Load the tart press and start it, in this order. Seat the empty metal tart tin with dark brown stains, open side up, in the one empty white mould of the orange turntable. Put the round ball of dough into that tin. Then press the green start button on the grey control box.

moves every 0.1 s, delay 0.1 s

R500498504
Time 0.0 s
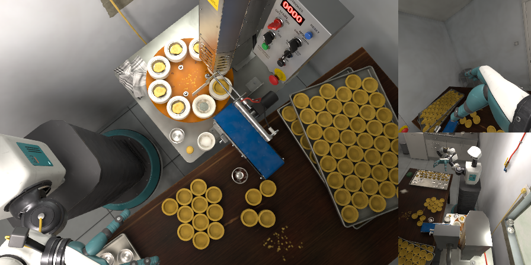C582 R467640215579541545559465427096t515488623i521606624m504606625r487607622l472604602e396654140

Rm500498500
Ri498500500m500481499r500489501l500498501
R499498503i496500500m500456485r500458494l502476507
Ri495500500m502445462r502437467l506446496
Rm502459456r503449447l507439468
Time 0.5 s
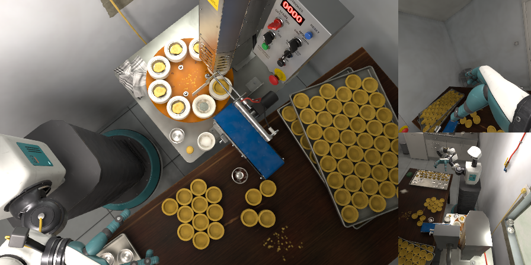C582 R467640215579541545559465427081t515488623i517606624m504562609r488563614l474577609e396654140

Ri498500500m502482469r502476456l505461455
Rl501489465
Rm500499493r500500496l500501484
Rr500500498l500501494
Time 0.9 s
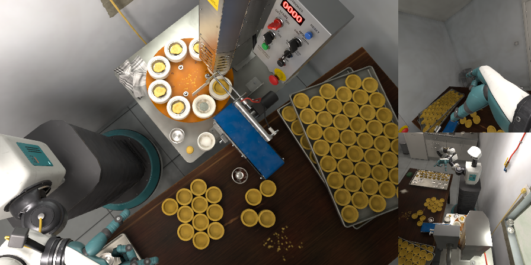C582 R467640215579540545559465427072t515488623i516605624m506544578r490539570l478539563e396654140

R500498504r500501496l501500497
R502499506502499501500
R506499510506498503500r500500498
R512500515510497506500r500500499
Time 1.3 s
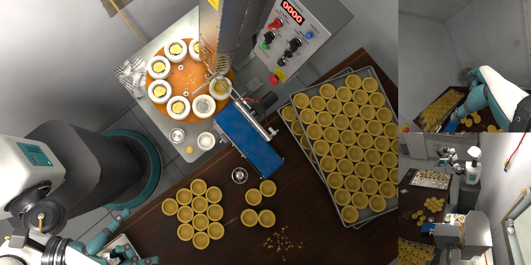C582 R468640216578540548561469427072t515488623i516605624m506543575r490540567l479539560e398654140

R517502520515496508500
R522505524519496511500
R527508527523496514500
R531512529527497518500
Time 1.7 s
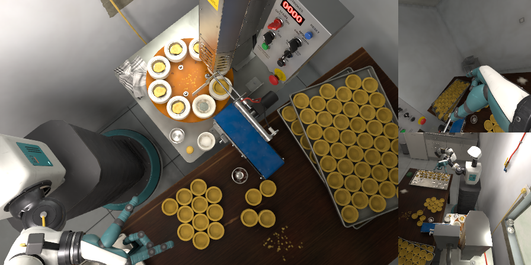C582 R476642224570537561567495426072t515488623i516605624m506543575r490540566l479539560e409652143

R535518530530499521500
R539525530532502525500
R542533530533506528500
R543541528534509531500
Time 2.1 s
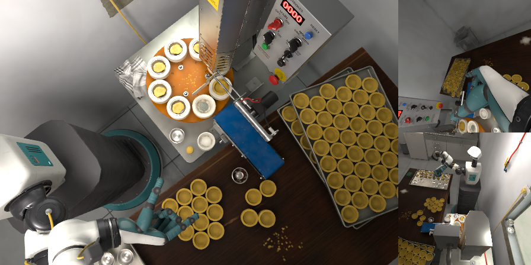C582 R491652235561528574559547434072t515488623i516605624m506543575r490540566l479539560e427655148

R543550525533513533500
R542560522532516536500
R539568518529520537500
R534574514526523537500
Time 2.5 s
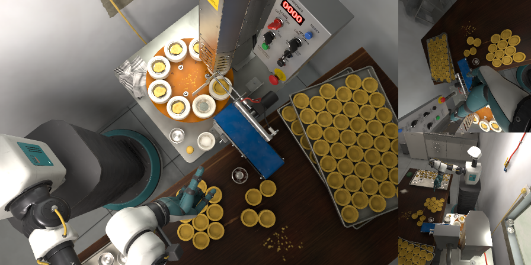C582 R507675242564524573514589458072t515488623i516605624m506543575r490540566l479539560e445669154

R527577509523525536500
R520577505519526534500
R513576501516526533500
R508572498513524530500
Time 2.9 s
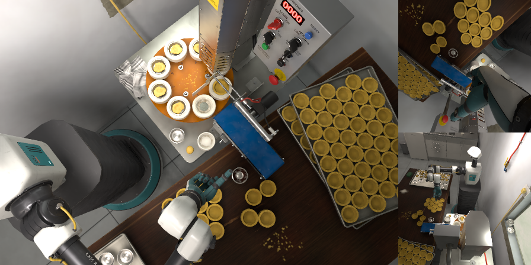C582 R517706243573538557461592489072t515488623i516605624m506543575r490540566l479539560e452687160

R503565496510522526500
R498556495507519522500
R496545495505516518500
R496532496503512513500
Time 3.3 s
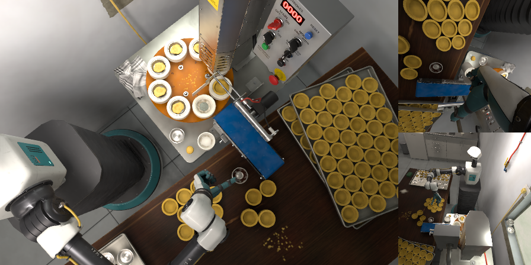C582 R517730241572554543435575513072t515488623i516605624m506543575r490540566l479539560e452696161

R497519498502507508500
R498508500
R499501501500501501500
hold
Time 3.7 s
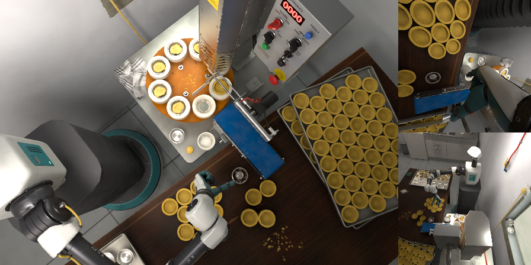C582 R517736240571559540431570519072t515488623i516605624m506543575r490540566l479539560e452699161

hold
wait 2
R499497501
R499496502
hold
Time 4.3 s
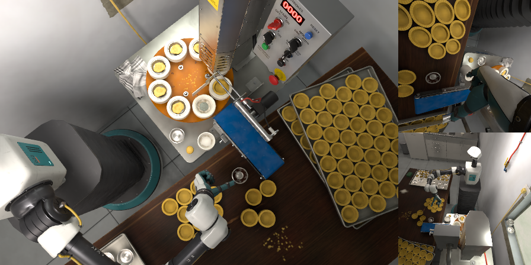C582 R517735240571559539431570519072t515488623i516605624m506543575r490540566l479539560e452699161

hold
hold
R500501502501501501500t500508502i500493502
R501504503502503502500t500512501i500489501
R502509504505506503500t500511501i500488501
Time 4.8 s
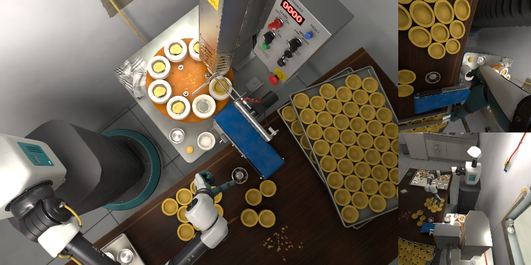C582 R517736240571559539431569520066t515492624i516602625m506543575r490540566l479539560e452701162

R504513504507509504500t500511500i500488500
R506517504509511505500t500511500i500488500
R507520506510513507500t500512500i500488500
R507522507511514508500t500511500i500489500
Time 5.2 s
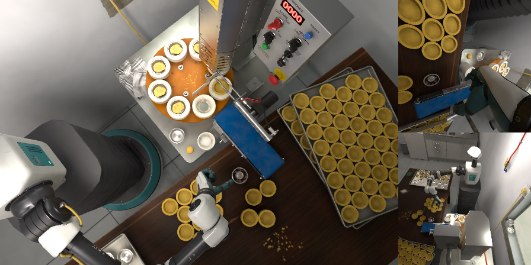C582 R519742241572560536430562535043t515507625i516585625m506543575r490540566l479539560e451706162

R508523507511514507500t500509500i500495500
R508524506511514507500t500503500i500496500
R509526506512515507500t500502500
R510529506512515508500i500496500l500500499
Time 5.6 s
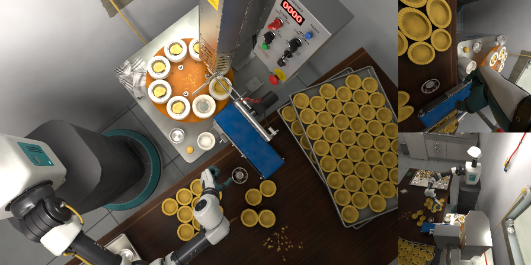C582 R522751243572562532433548557030t515516625i516577625m506543575r490540566l479539560e449715165

R512533506511514507500t501511498i501487498m500500497r500501498l500500498
R515535506508510505500t500501500i499500500m501500500r500501500l500500499
R516535505505506503500i499504500l500500501
R513529504502503501500m500500501r500500501l500500501
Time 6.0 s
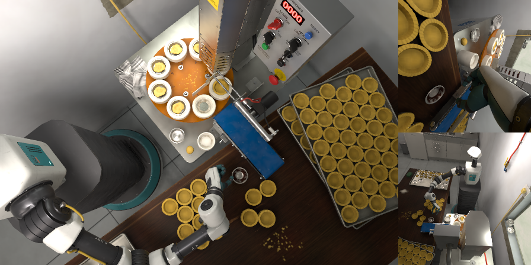C582 R528765245571564528441534573022t516521624i516571625m506543573r490541565l479539559e447728173

R509521502
R505511501
hold
hold
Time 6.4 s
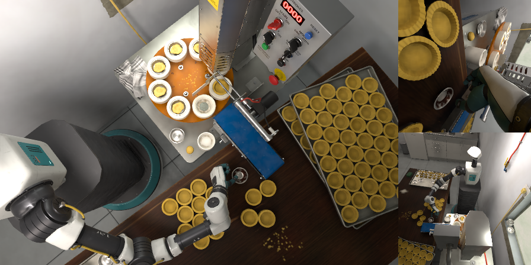C582 R532773245571564528442533574028t515517625i515576625m506543574r490540566l478539560e447732177

R499499500
hold
hold
hold
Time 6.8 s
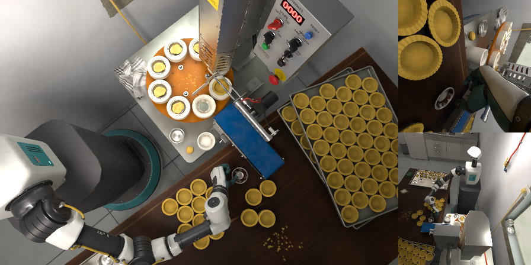C582 R532773245572564528442533574028t515517625i515576625m506543574r490540566l478539560e447732177

R502501502t500506500i500495500
R505506502
R508512503t500506500
R510514504t500505500i500495500
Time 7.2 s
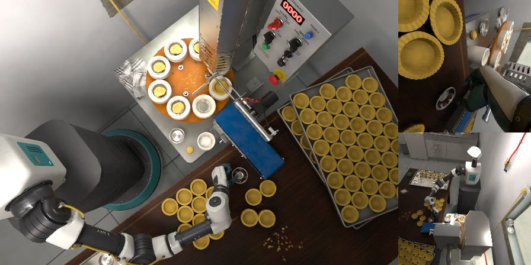C582 R534776246572564528442533574020t515523625i515572625m506543574r490540566l478539560e447734180

R508515504t500505500
R505512503t500505500i500495500
R502510502t500505500i500495500
R500507501t500505500i500495500
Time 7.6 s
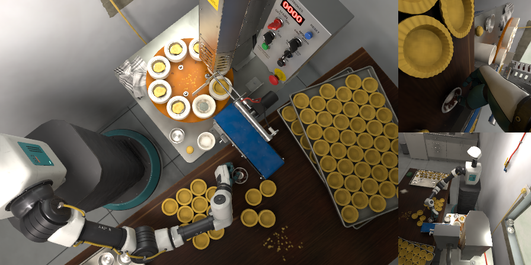C582 R537782247572564528442533574012t515529625i515567625m506543574r490540566l478539560e448737186

R499504501500500500500t500505500i500495500
Rt499505500i500495500
R499498500t499505500i500495500
Rt500505500i501495500
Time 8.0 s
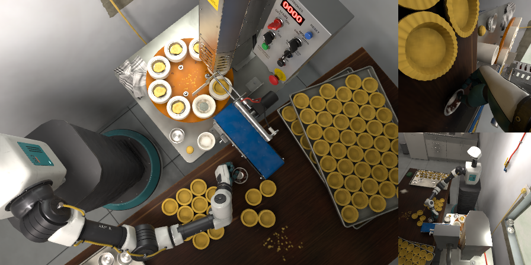C582 R537783247571564528442533574003t515534625i515561626m506543574r490540566l478539560e448737186

Rt500505500i500495500
Rt500506500i500495500
R499497500t500506500i500495500
R499496501i501494500
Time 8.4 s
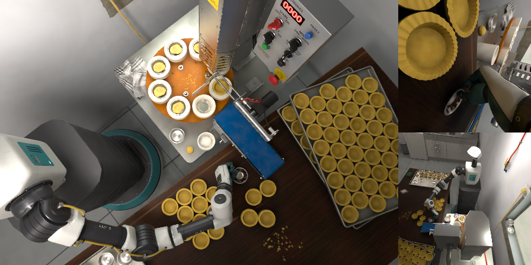C582 R537783247571564528442533574000t515541625i516556626m506543574r490540566l478539560e448737186

R498491501500499500500t501504498i501496498
R498484502501498500500t501508497i502492497m500500498r500500498l501500498
R498473502501496501500t501513495i502489495m500500497r500500497
R497463504502495502500m500500497l501501497
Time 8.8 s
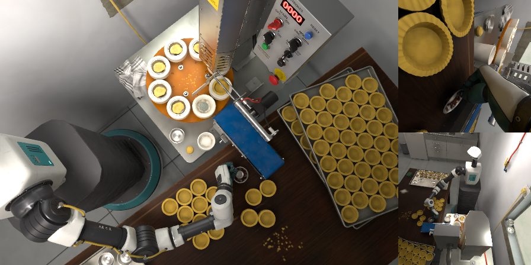C582 R537778248570564530440532573000t515542624i517554625m506543572r490540564l479539558e449736185

R495453507502493502500m500500497r500500497
R493448510502492502500m500500497r500500497l501500497
R488450520503490503500m500500497l500500498
R481460531503490503500m500500497r500500497l500500498
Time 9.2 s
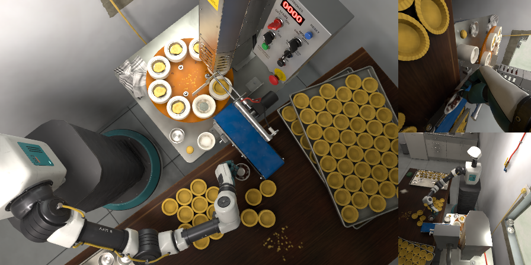C582 R534760252565565539431528567000t515542624i517553625m506543568r490540561l479540555e454730185

R475475543503490503500m500500497l500500498
R471488548503491503500
R470495550503491503500m500500497r500501497l500501498
R470498550503491502500
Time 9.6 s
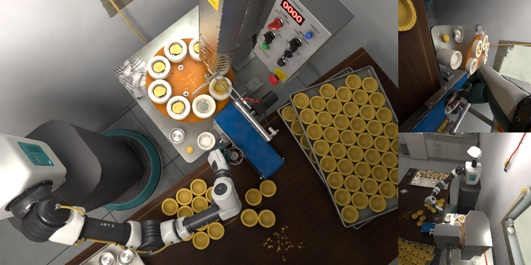C582 R524754270557566549422522559000t515542624i517553625m506544565r490540559l479540553e455734195

R470498550503491502500
R470498550503491502500t502511496m500501499r500501499l500501499
R469498550503491503500
R469499550503491503500
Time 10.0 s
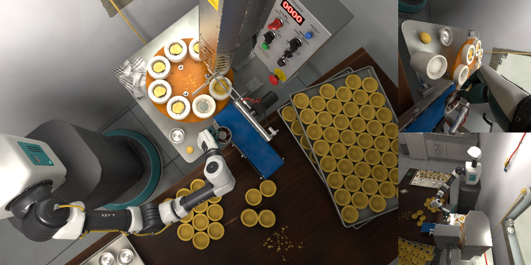C582 R513754290548565558415518550000t515542624i517553625m506544563r490542557l478541551e453740209

R470500549502492502500m500501499r499501499
R471501549502492502500
R473504545502494502500
R476508539502496501500
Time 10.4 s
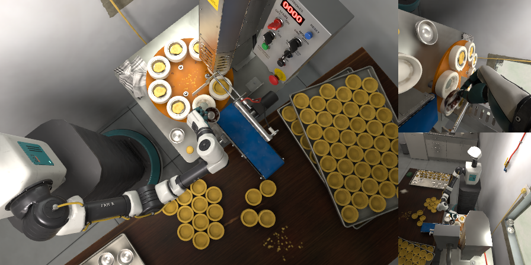C582 R502755309540565565410514542000t515542624i517553625m506545563r490542556l478542551e450743225

R481510529
R486508520
R492504510
R496501504
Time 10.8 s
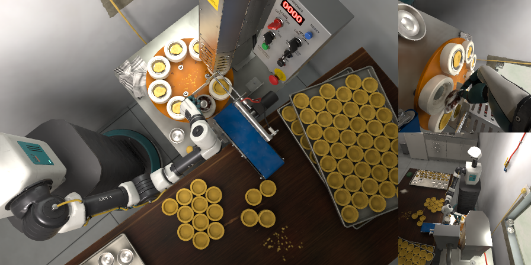C582 R497759318539564566410514541000t515542624i517553625m506545563r489542556l478542551e446746231

hold
R498499501
hold
hold
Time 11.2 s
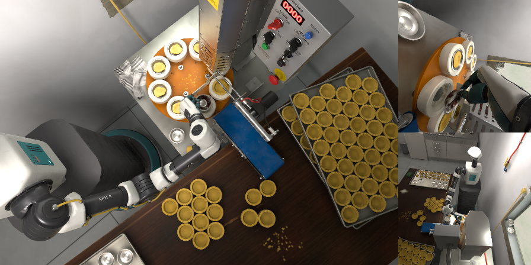C582 R496759319539564566410513541000t515542624i517553625m506545563r489542556l478542551e446746232

hold
hold
hold
R498498498
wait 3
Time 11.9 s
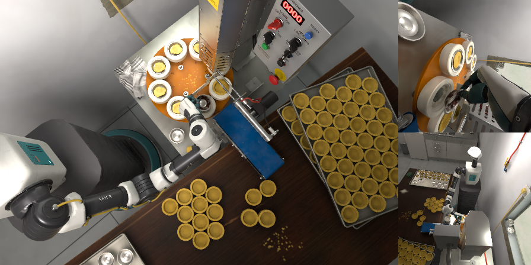C582 R496759318539564566410513541000t515542624i517553625m506545563r489542556l478542551e446746231

R500503499501500499500
R501507498502501499500
R501511496503501498500
R502511496504501498500
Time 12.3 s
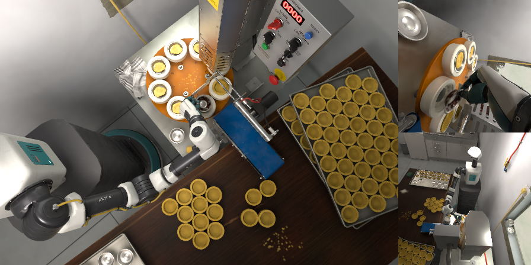C582 R497761317540562567410514542000t515542624i517553625m506545563r489542556l478542551e445747229

R501511497
R500508499
R499506500
R498506500
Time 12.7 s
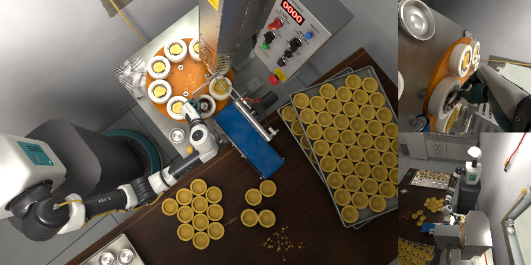C582 R498766317541560568410514542000t515542624i517553625m506545563r489542556l478542551e444748228

hold
hold
hold
R499498500t502509497i501493497
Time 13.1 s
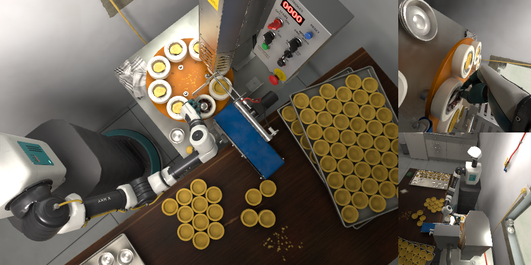C582 R497767317541560568410514542000t515543624i517554625m506545563r489542556l478542551e443749228

R499497500t500503499i500497499
R499495500t500499500i500501500
R499493500t500496500i500503500
R498490499t500495500i500505500
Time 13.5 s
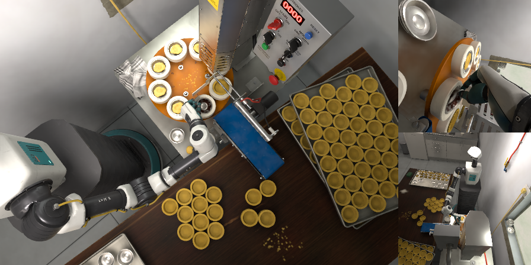C582 R498766316541560568410514542000t515541624i517555625m506545563r489542556l478542551e444749228

R497485496t500481500i499517500m500498504r500500503l500499501
R495479489501503501500t500476500i499522500m500499504r500499504l501498505
R493476480501506502500i499517500m500500506r500498507l500499504
R490482468501511504500m500500506r500500504l500499503
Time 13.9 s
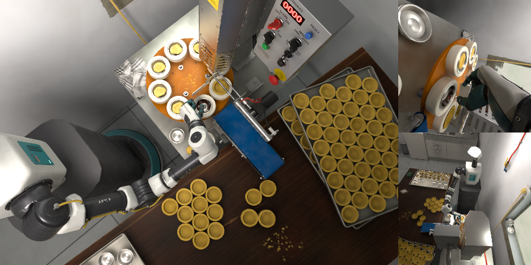C582 R496759312543560567412512546027t515519625i515576625m506544567r490541560l478540555e444749223

R488490459501514506500m500500506r500501503l500500502
R486497455501517507500m500499505r500500502
R485499454501518507500r500500502l501500502
R485501454501518508500
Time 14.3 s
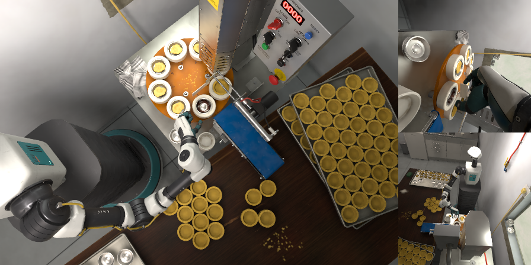C582 R492757295551564557423505564031t515515624i515578625m506543574r490541564l478540557e440750201

R485502455501518508500r500500501l501500502
R486507456501518508500r500499501
R487513459501518507500
R489525465501517507500r500499501l500499501
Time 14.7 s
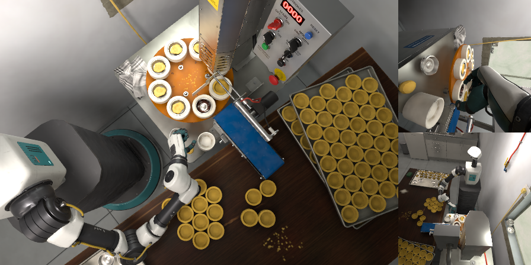C582 R487760277557569545441496580031t515515624i515578625m506543574r490541565l479540559e435740174

R491536472501516506500
R494541482500513505500
R496540490500509503500
R498532496500506502500
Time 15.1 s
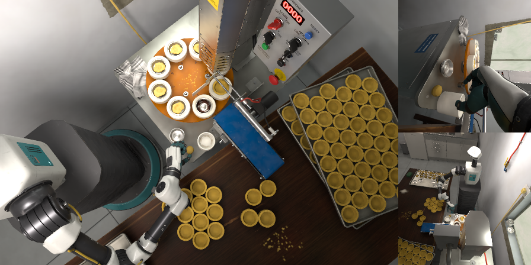C582 R484775269559573535456492590031t515515624i515578625m506543574r490540566l478539560e427739166

R498524498500504501500
R499513499500502501500
hold
hold
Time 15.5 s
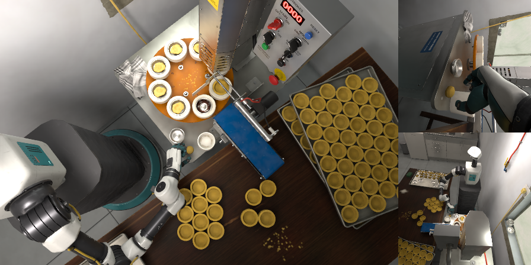C582 R484782268559573534460491591031t515515624i515578625m506543574r490540566l478539560e423743167

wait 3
R500499502
hold
R500499502
hold
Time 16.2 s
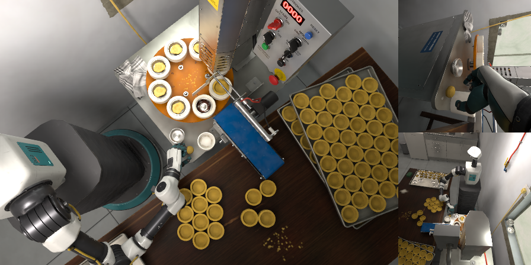C582 R484782268559573534460491591031t515515624i515578625m506543574r490540566l478539560e423743168

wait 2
Rt500499500i500502500m500500501
Rt500494501i501509501m499501512r500499505l501500501
Rt500484501i503516501m498511532r500501525l501498514
Rt500477499i505523499m498540546r497526550l499510538
Rt500479498i505516499m498559537r497560549l493542546
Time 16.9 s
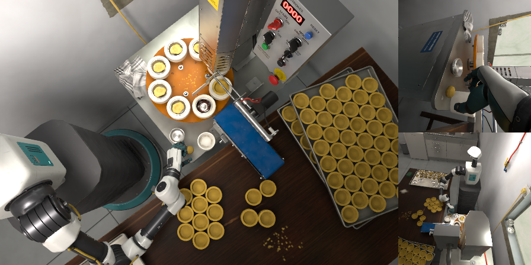C582 R484782268559573534460491591059t515500625i518595626m504555608r490542594l480536577e423743168

Ri503511498m500543519r497559529l492562529
Rm500524502r500542505l495551506
Rm500511499r501516498l499526494
Rr501508498l500510495
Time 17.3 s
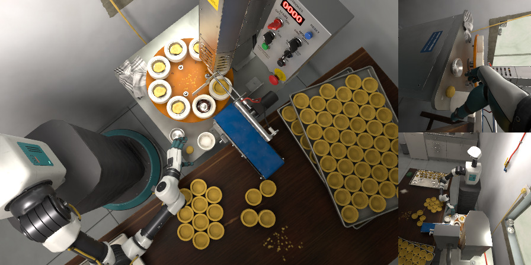C582 R484782268559573534460491591096t515488623i521605624m504602625r487604622l472599605e423743168

R500501502t500516501i500488501m500488500r500490499l500491504
R502504503m500487500l500495503
R504508504t500514501i500487500m500488500r500488500
R505510504t500512500i500490500m500488500r500488500l501490502
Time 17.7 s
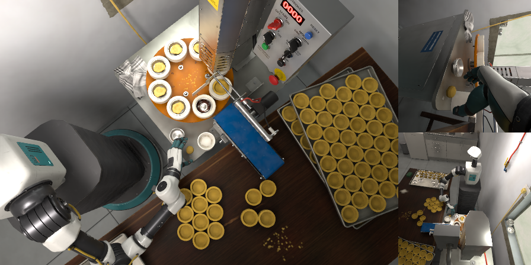C582 R485784268559573534460491591074t515503624i521592625m504592625r487594621l472595607e422745170

R505512504500501500500t500513500i500488500m500488500r500487500l501489502
R505513504i500488500m500488500r500488500l500488501
R504513504t500504500i500498500m500501500r500495500l500496499
R504513504t500502500i500497500m500497500r500496500
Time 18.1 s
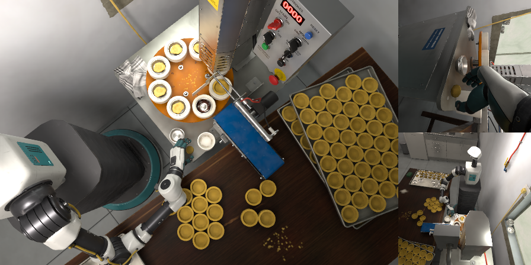C582 R487790270559573533461491591050t515515624i521580626m504580625r487580622l473581609e420749174

R503512503m500499500l500499500
R502510502t500506499i500495499m500496499
R501507502t500501500i500499500m500499500
Rt500505500i500497500m500498500l500499500
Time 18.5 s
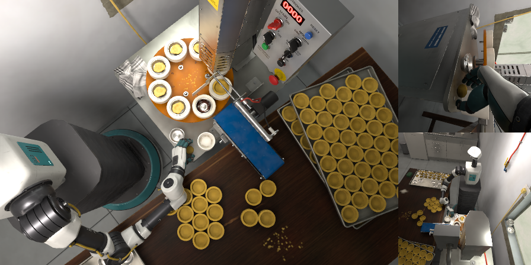C582 R488794270559573533460491591045t514518624i521577625m504578625r487578621l473580609e419752178

Rt502498500i500500501
Rm500499500
Rt503497500i500501500
Rt502504501i500493500m500494500r500494500l500494500
Rt502511501i500487500m500488500r500488500l500488500
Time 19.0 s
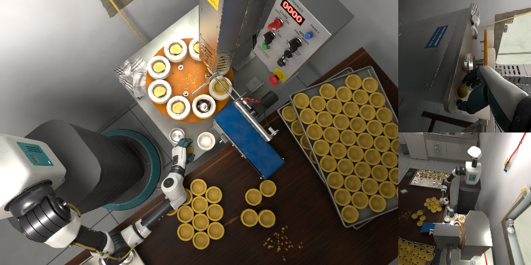C582 R488794271559573533460491591043t513518624i521576626m504576625r487577621l473579609e419752178

R500500500m500488500r500488500l500488500
Rt502510500m500495500r500495500l500495500
Ri501494499m500496500r500496500l500496500
Rt501502499m500499500r500493500l500493500
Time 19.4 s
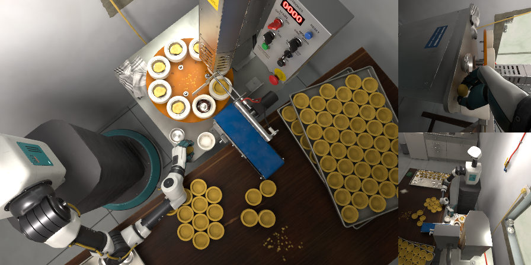C582 R488794271559573534460490591023t515528625i520567626m504566625r487566622l472568609e419752178

Ri501494499r500492500l500492500
Rt500501499i500494499m500499500
hold
hold
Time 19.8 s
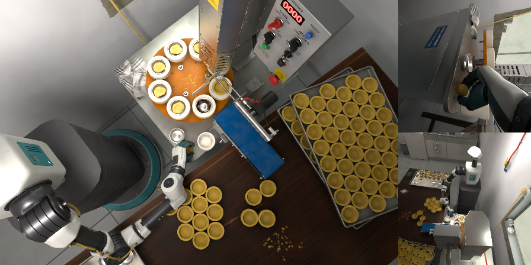C582 R488794271559573534460490591021t515529624i520564626m504564625r487558622l472560609e419752178

hold
R500499500
R500497500t500501500
R500493500
R500487501
R499480501r500499500l500499500
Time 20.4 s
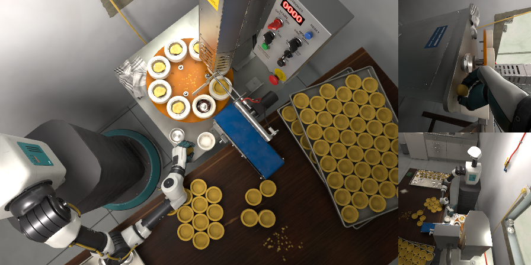C582 R489793270559573533461490591020t515528624i521562626m504564625r487558622l472560609e420751177

R499473501t500502500
R499465501
R500458501i500502500r500506500l500506500
R501452504500499500500
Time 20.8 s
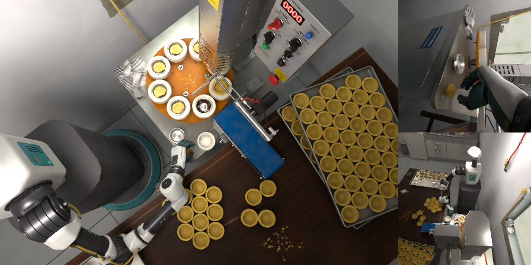C582 R488782270559573533461491591017t515530624i521561625m504564625r487557622l472559609e426744171

R501457505
R500474505500499500500
hold
hold
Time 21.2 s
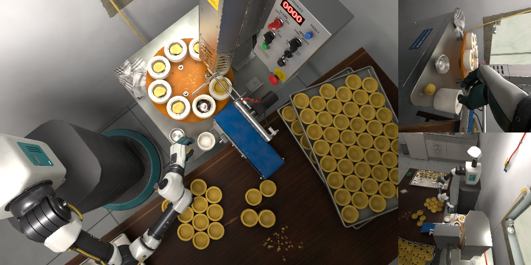C582 R489769272559574534460491591018t515530624i521563625m504564625r487563622l472565609e432738169

hold
R499503500t500492500i500509500m500508500r500509500l500509500
R498509498500499500500t500486500i500514500m500514500r500514500l500513500
R498517496500497500500r500511500l500513500
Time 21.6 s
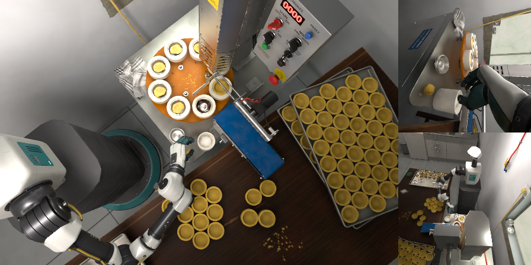C582 R489770271559573534459491591032t515524624i521571625m504571625r487571622l472573610e431739169

R498523495500496500500r500507500
R497529494499496501500
R497533493499496501500
R497531494499496500500
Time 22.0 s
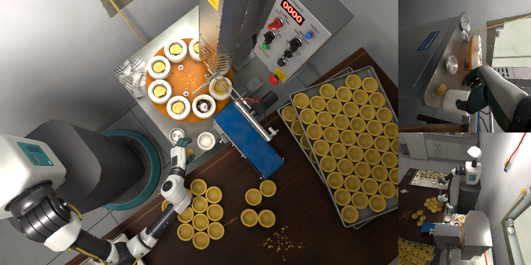C582 R488781269556574537454491589046t515516624i521577625m504577625r487578622l472580609e426744171

R498527495500496500500
R499521498
R500517500
R501513501
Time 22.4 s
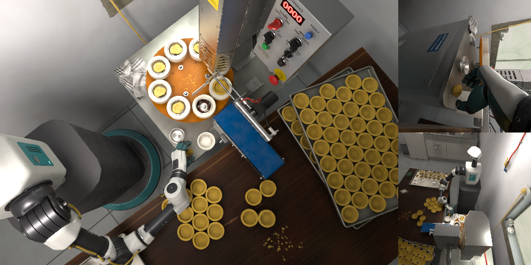C582 R488791268555574539451490587046t515516624i521577625m504577625r487578622l472580609e422748174

R501509501
R500504501
hold
hold
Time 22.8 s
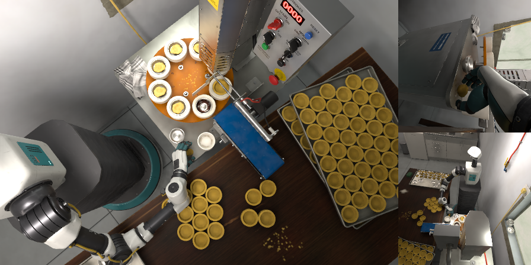C582 R488793268555574539451490587046t515516624i521577625m504577625r487578622l472580609e421750176

hold
R498499500t500512500i500488500m500488500r500488500l501489500
R497499500
Rt500512500i500487500m500487500r500488500l500489500
Rt500503500i500494500m500494500
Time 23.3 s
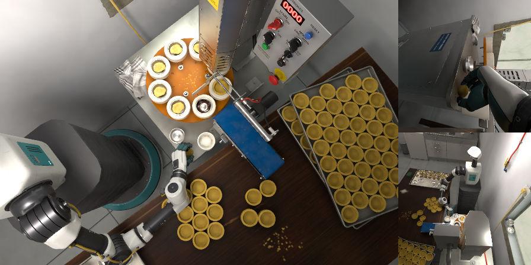C582 R487793267555574539451490587024t515527624i521566626m504566626r487566622l473569609e421749175

Rt500503500m500496500r500497500l500496500
Rt500504500
Rt500501499i500498499r500493500l500492500
Rt500501499i500497499m500498499r500492500l500492500
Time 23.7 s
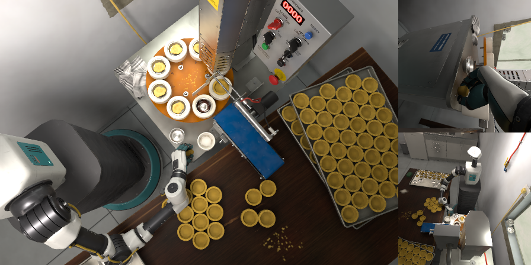C582 R487793267555574539451490587019t515529625i521563626m504563626r487562622l472564610e421749175

Rt500501499
Rt500502500
Ri500498500
hold
hold
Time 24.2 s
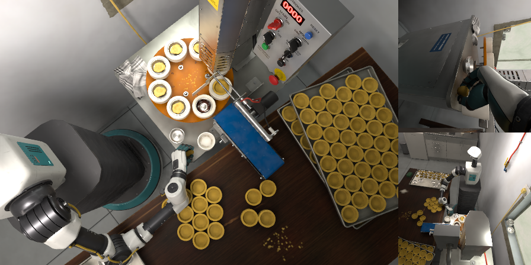C582 R487793267555574539451490587018t515529624i521560625m504561625r487555622l472557610e421749175

hold
R499497500m500499500
R499495500
R499491501
R499487501m500499500r500499500l500499500
R499480501
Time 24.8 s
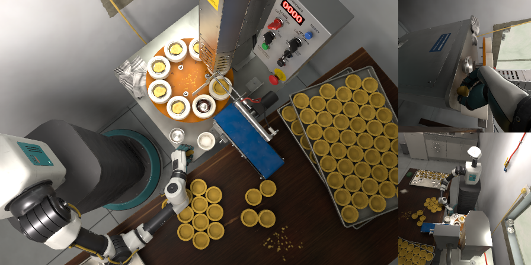C582 R487792267555574539451490587017t515529624i521560625m504561625r487555622l472557610e422748174

R500474501t500502500i500499500
R500466501
R500459502m500499500
R500451504500499500500i500498500r500499500l500499500
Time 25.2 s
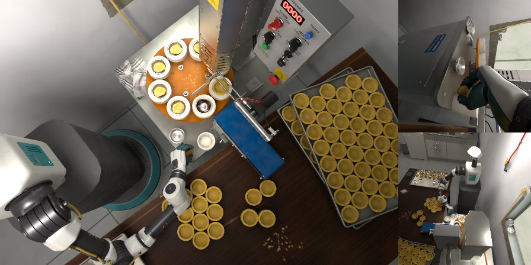C582 R487781267555574539451491587016t515529625i521560625m504561625r487554622l472557610e427741168

R502448510
R507452522500497499500t500502500m500498500
R512459534501495499500
R516473546501494499500i500498500r500499500l500499500
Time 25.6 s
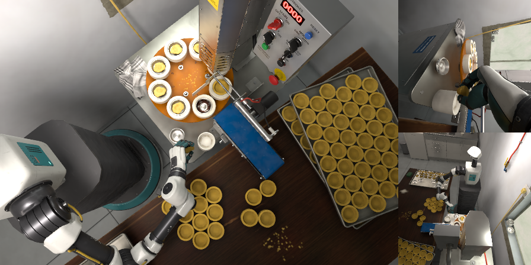C582 R489763272554574540449491586015t515530625i521559626m504560626r487554622l472556610e437738172

R518486552501493499500t500503500m500498500
R518495555501493499500r500498500l500498500
R517498553501493499500t500503499i500498499
R516498549501494498500t500504499i500497499m500498499r500498500l501498500
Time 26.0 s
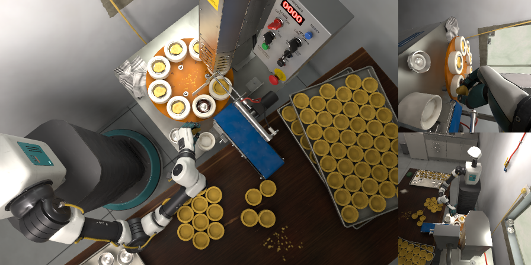C582 R496758292551573546441490580013t515530625i521558626m504558626r487552622l472554610e441749201

R514499544501494498500
R512503539501495499500
R510507533501496499500
R507513523
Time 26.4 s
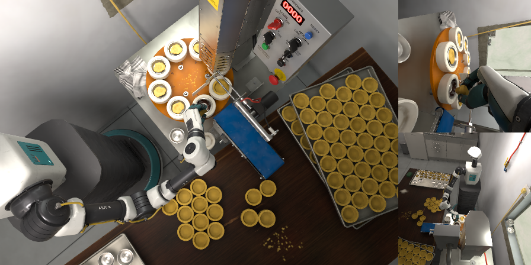C582 R502759309548571551435490575011t515532625i521557625m504558625r487551622l473553610e444749220

R504516515501499499500
R502517508
R500514505
R500511503
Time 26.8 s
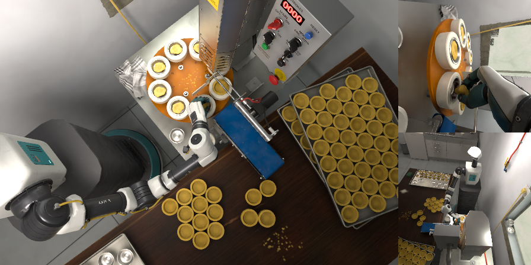C582 R505765315548571552434490574010t515532625i521557625m504557625r487551622l473553610e443750225

R499509502
hold
R498501501
hold
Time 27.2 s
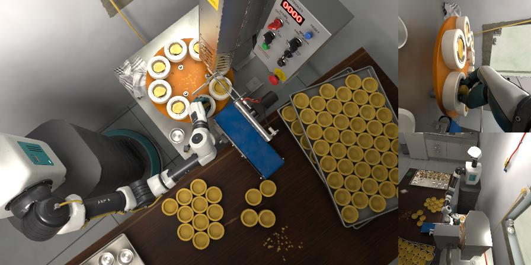C582 R505769315548570552434490574010t515532625i521557625m504557625r487551622l473553610e442750226

hold
hold
R499498500
hold
R499498499
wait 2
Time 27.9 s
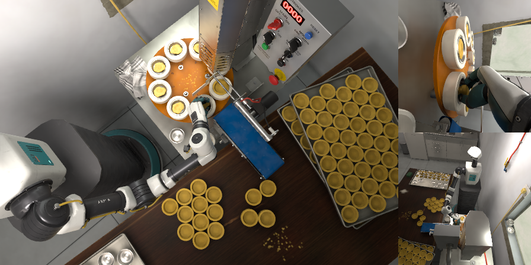C582 R505769315548570552434490574010t515532624i521556625m504557625r487551622l473553610e442750225

hold
Rt500501500i500500501r500502500l499502500
R498497500t500497500i500505500m500505500r500509501l499509500
Rt500493500i500511500m500510500r500513500l499512500
Rt500492500i500512499m500511500r500516500l500515500
R499498500
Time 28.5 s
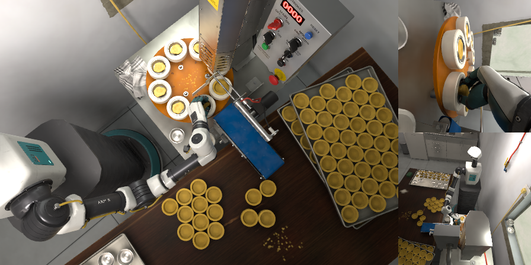C582 R505769315548570552434490574024t515527624i521566625m504566625r487563622l472564610e442750225

Rr500507500l501507500
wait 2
Ri500501501
R499498500t501498500
R499497500t501497500
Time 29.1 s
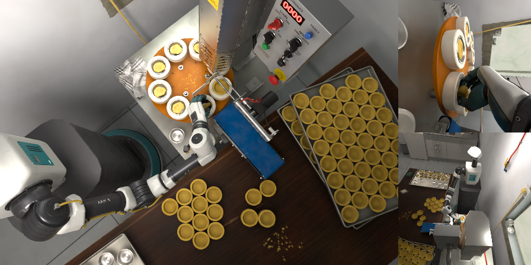C582 R505769315548570552434490574028t515526624i521569625m504569625r487570622l473571610e442750225

R499496500i500502500
R499493500
R498489499501501501500i500501500
R499480498502503502500i500499500
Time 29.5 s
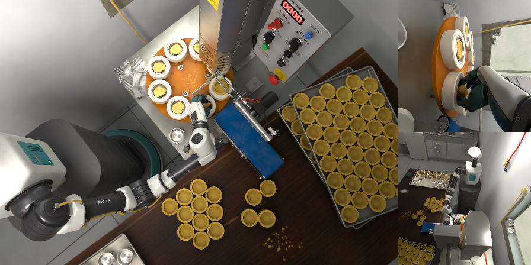C582 R505767315548570552434490574031t516524624i521570626m504569625r487570622l473571610e443750225

R499472497503504502500t499501500
R503462497506507503500
R507455498508509505500
R513453500510512506500
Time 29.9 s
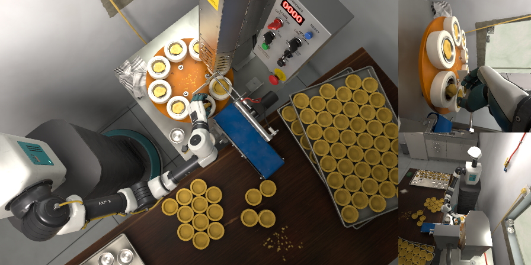C582 R506756314549569553440483578030t515524624i521569626m504569625r487570622l473571610e445748222

R517457503511513507500
R520463505512514507500
R521467506512514507500
R522468506512514507500
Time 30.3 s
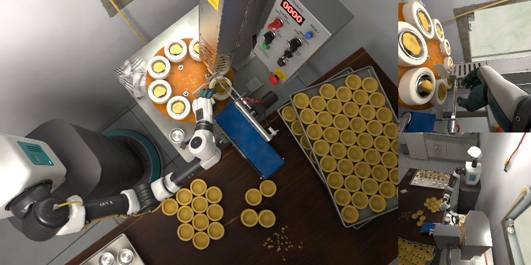C582 R513740315552566554457466584030t515524624i521569626m504569625r487570622l473571610e449745223

R521469506512514507500
R521468506513514507500
R521469507512514507500
R522469508512514507500
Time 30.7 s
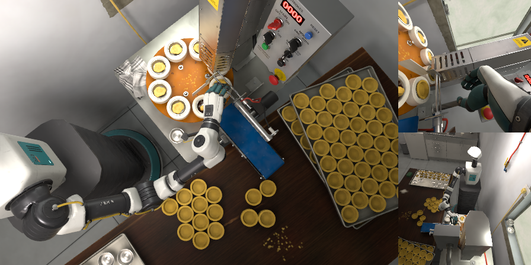C582 R522729317556563555477449583030t515524624i521569626m504569625r487570622l473571610e452742226

R524468509512514507500
R525467512512514507500
R527466516512514506500
R528467519510512506500
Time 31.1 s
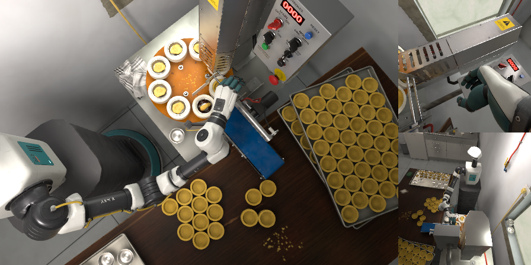C582 R533717321560560554498435576030t515524624i521569626m504569625r487570622l473571610e455737232

R527471521508510505500
R523477520506508503500
R516483516505506502500
R510488510503504501500
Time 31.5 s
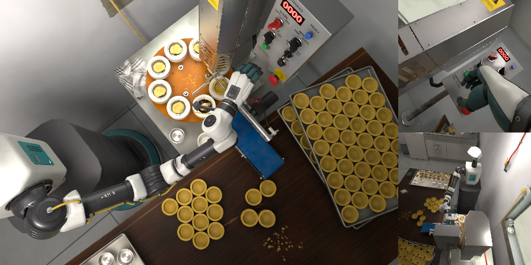C582 R544707329563558552511427568030t515524624i521569626m504569625r487570622l473571610e459728242

R504492505
hold
R498498501
hold
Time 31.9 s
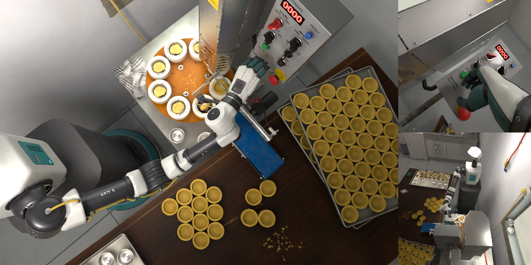C582 R546705331563557552513426566030t515524624i521569626m504569625r487570622l473571610e459727243

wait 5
R497498500
hold
hold
hold
Rt500499500i500502500
Rt500492502i499511502m501491494r501495497l500499499
Rt500479502i497524502m501478478r502478485l503487495
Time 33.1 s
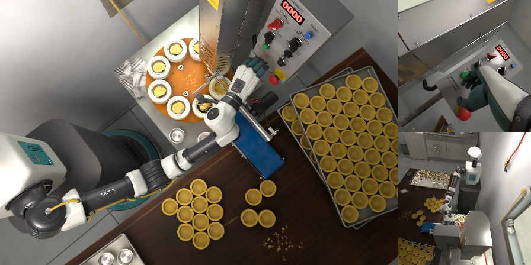C582 R546705331563557552513426566033t515522625i521572626m504567624r487569621l473571609e459727243

Rt500471500i495530499m502477462r502472467l505473481
Rt500472497i495524496m502486462r502477454l506469460
Rm501497475r501493463l505482460
Rm500499490r501499482l501496472
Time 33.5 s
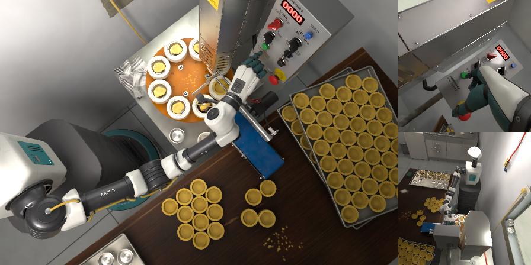C582 R546705331563557552513426566069t515490624i515604624m506544581r490540574l479538572e459727243

Rm500499494l499502490
Rt501499500m500499496r500500498l500501497
Rr500500496l500500498
R497500502
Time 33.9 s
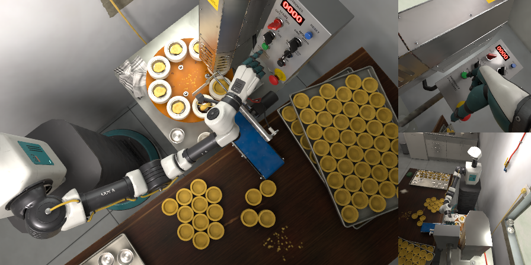C582 R546705331563557552513426566072t515488623i515605624m506543575r490540568l479539561e459727243

R496501504
R496502505
R497501505
R499500505
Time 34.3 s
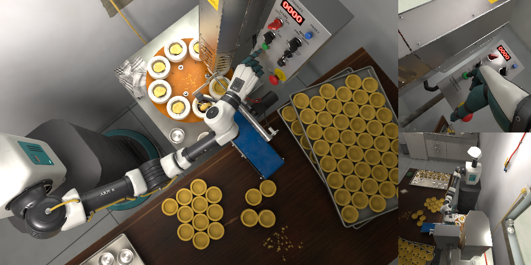C582 R545706332563557552513426566072t516488623i515605624m506543575r490540566l479539560e459727244

R502499505
R503498504
R503498504
R502498504
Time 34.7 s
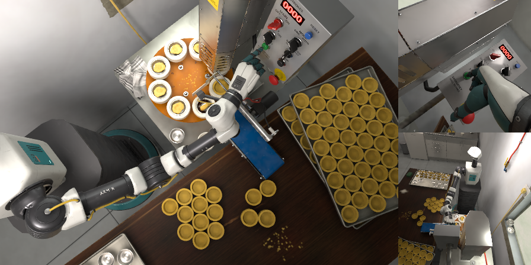C582 R547707334563557552513426566072t516488623i515605624m506543575r490540566l479539560e459725246

R502498503
R501497503
R502498503
R502498503
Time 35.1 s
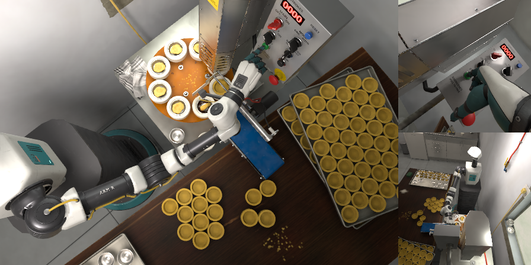C582 R548707335563557552513426566071t516488623i515604624m506543575r490540566l479539560e459724248

R502498503i500502499
R498498500
R498499500
hold
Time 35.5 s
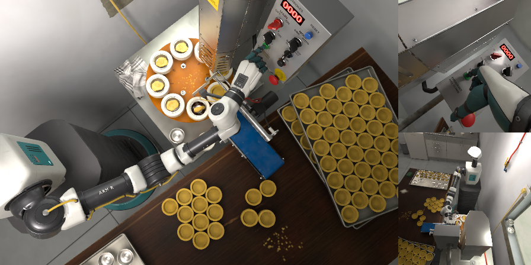C582 R548706335564557552513426566071t515488623i516605624m506543575r490540566l479539560e459724248

Ri500503499
hold
hold
R494498496
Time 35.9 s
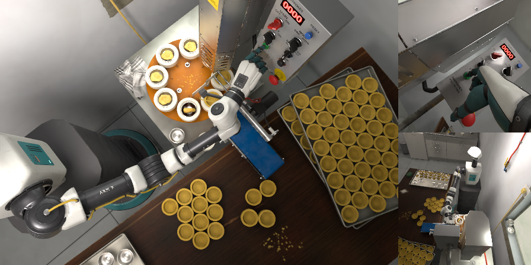C582 R548707335564557552513426566072t515488623i516605624m506543575r490540566l479539560e459724248

R488498490i499502499
R480499482i499502499
R473498475i499500500
R467498469i501499501
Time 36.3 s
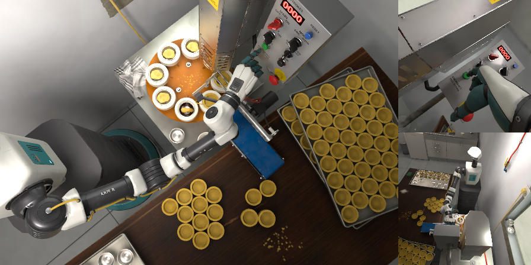C582 R542707329564557552513426566073t515488623i515607623m506543575r490540566l479539560e457731241

R464497466i501498501
R466498468
R471499474
R479499482
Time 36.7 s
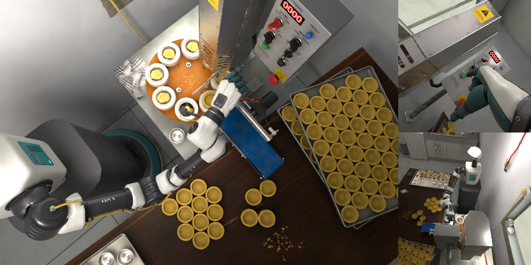C582 R530706317564557552513426566072t515488623i516605624m506543575r490540566l479539560e454739227

R485499488
hold
R496498498
hold
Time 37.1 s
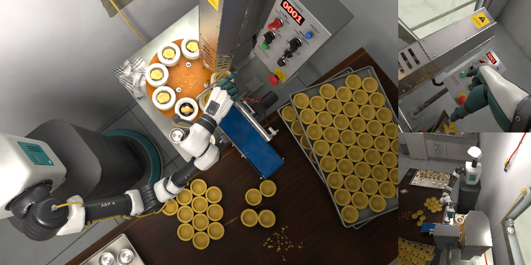C582 R526707314564557552513426566072t515488623i516605624m506543575r490540566l479539560e454740222

hold
R498498500
hold
hold
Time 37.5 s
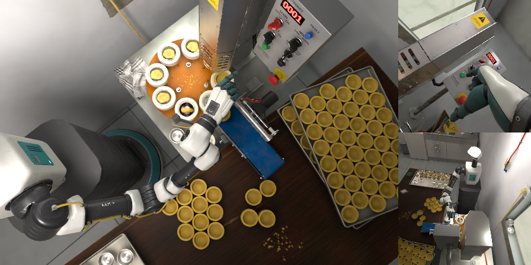C582 R526707314563557552513426566072t515488623i516605624m506543575r490540566l479539560e454740222

hold
hold
hold
hold
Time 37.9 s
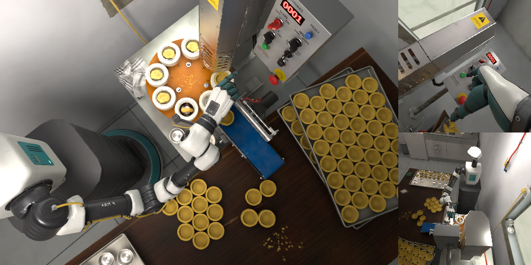C582 R526707314563557552513426566072t515488623i516605624m506543575r490540566l479539560e454740222

hold
hold
hold
hold
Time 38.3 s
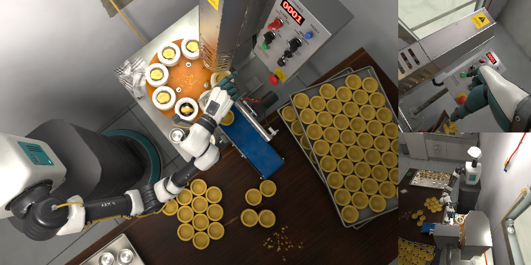C582 R526707314563557552513426566072t515488623i516605624m506543575r490540566l479539560e454740222

hold
hold
hold
hold
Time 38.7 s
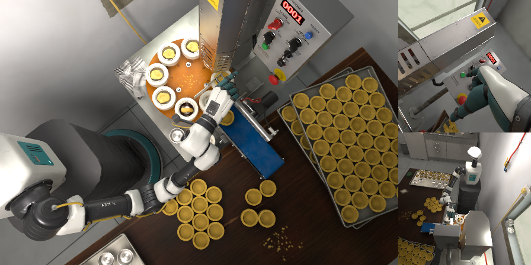C582 R526707314563557552513426566072t515488623i516605624m506543575r490540566l479539560e454740222

done
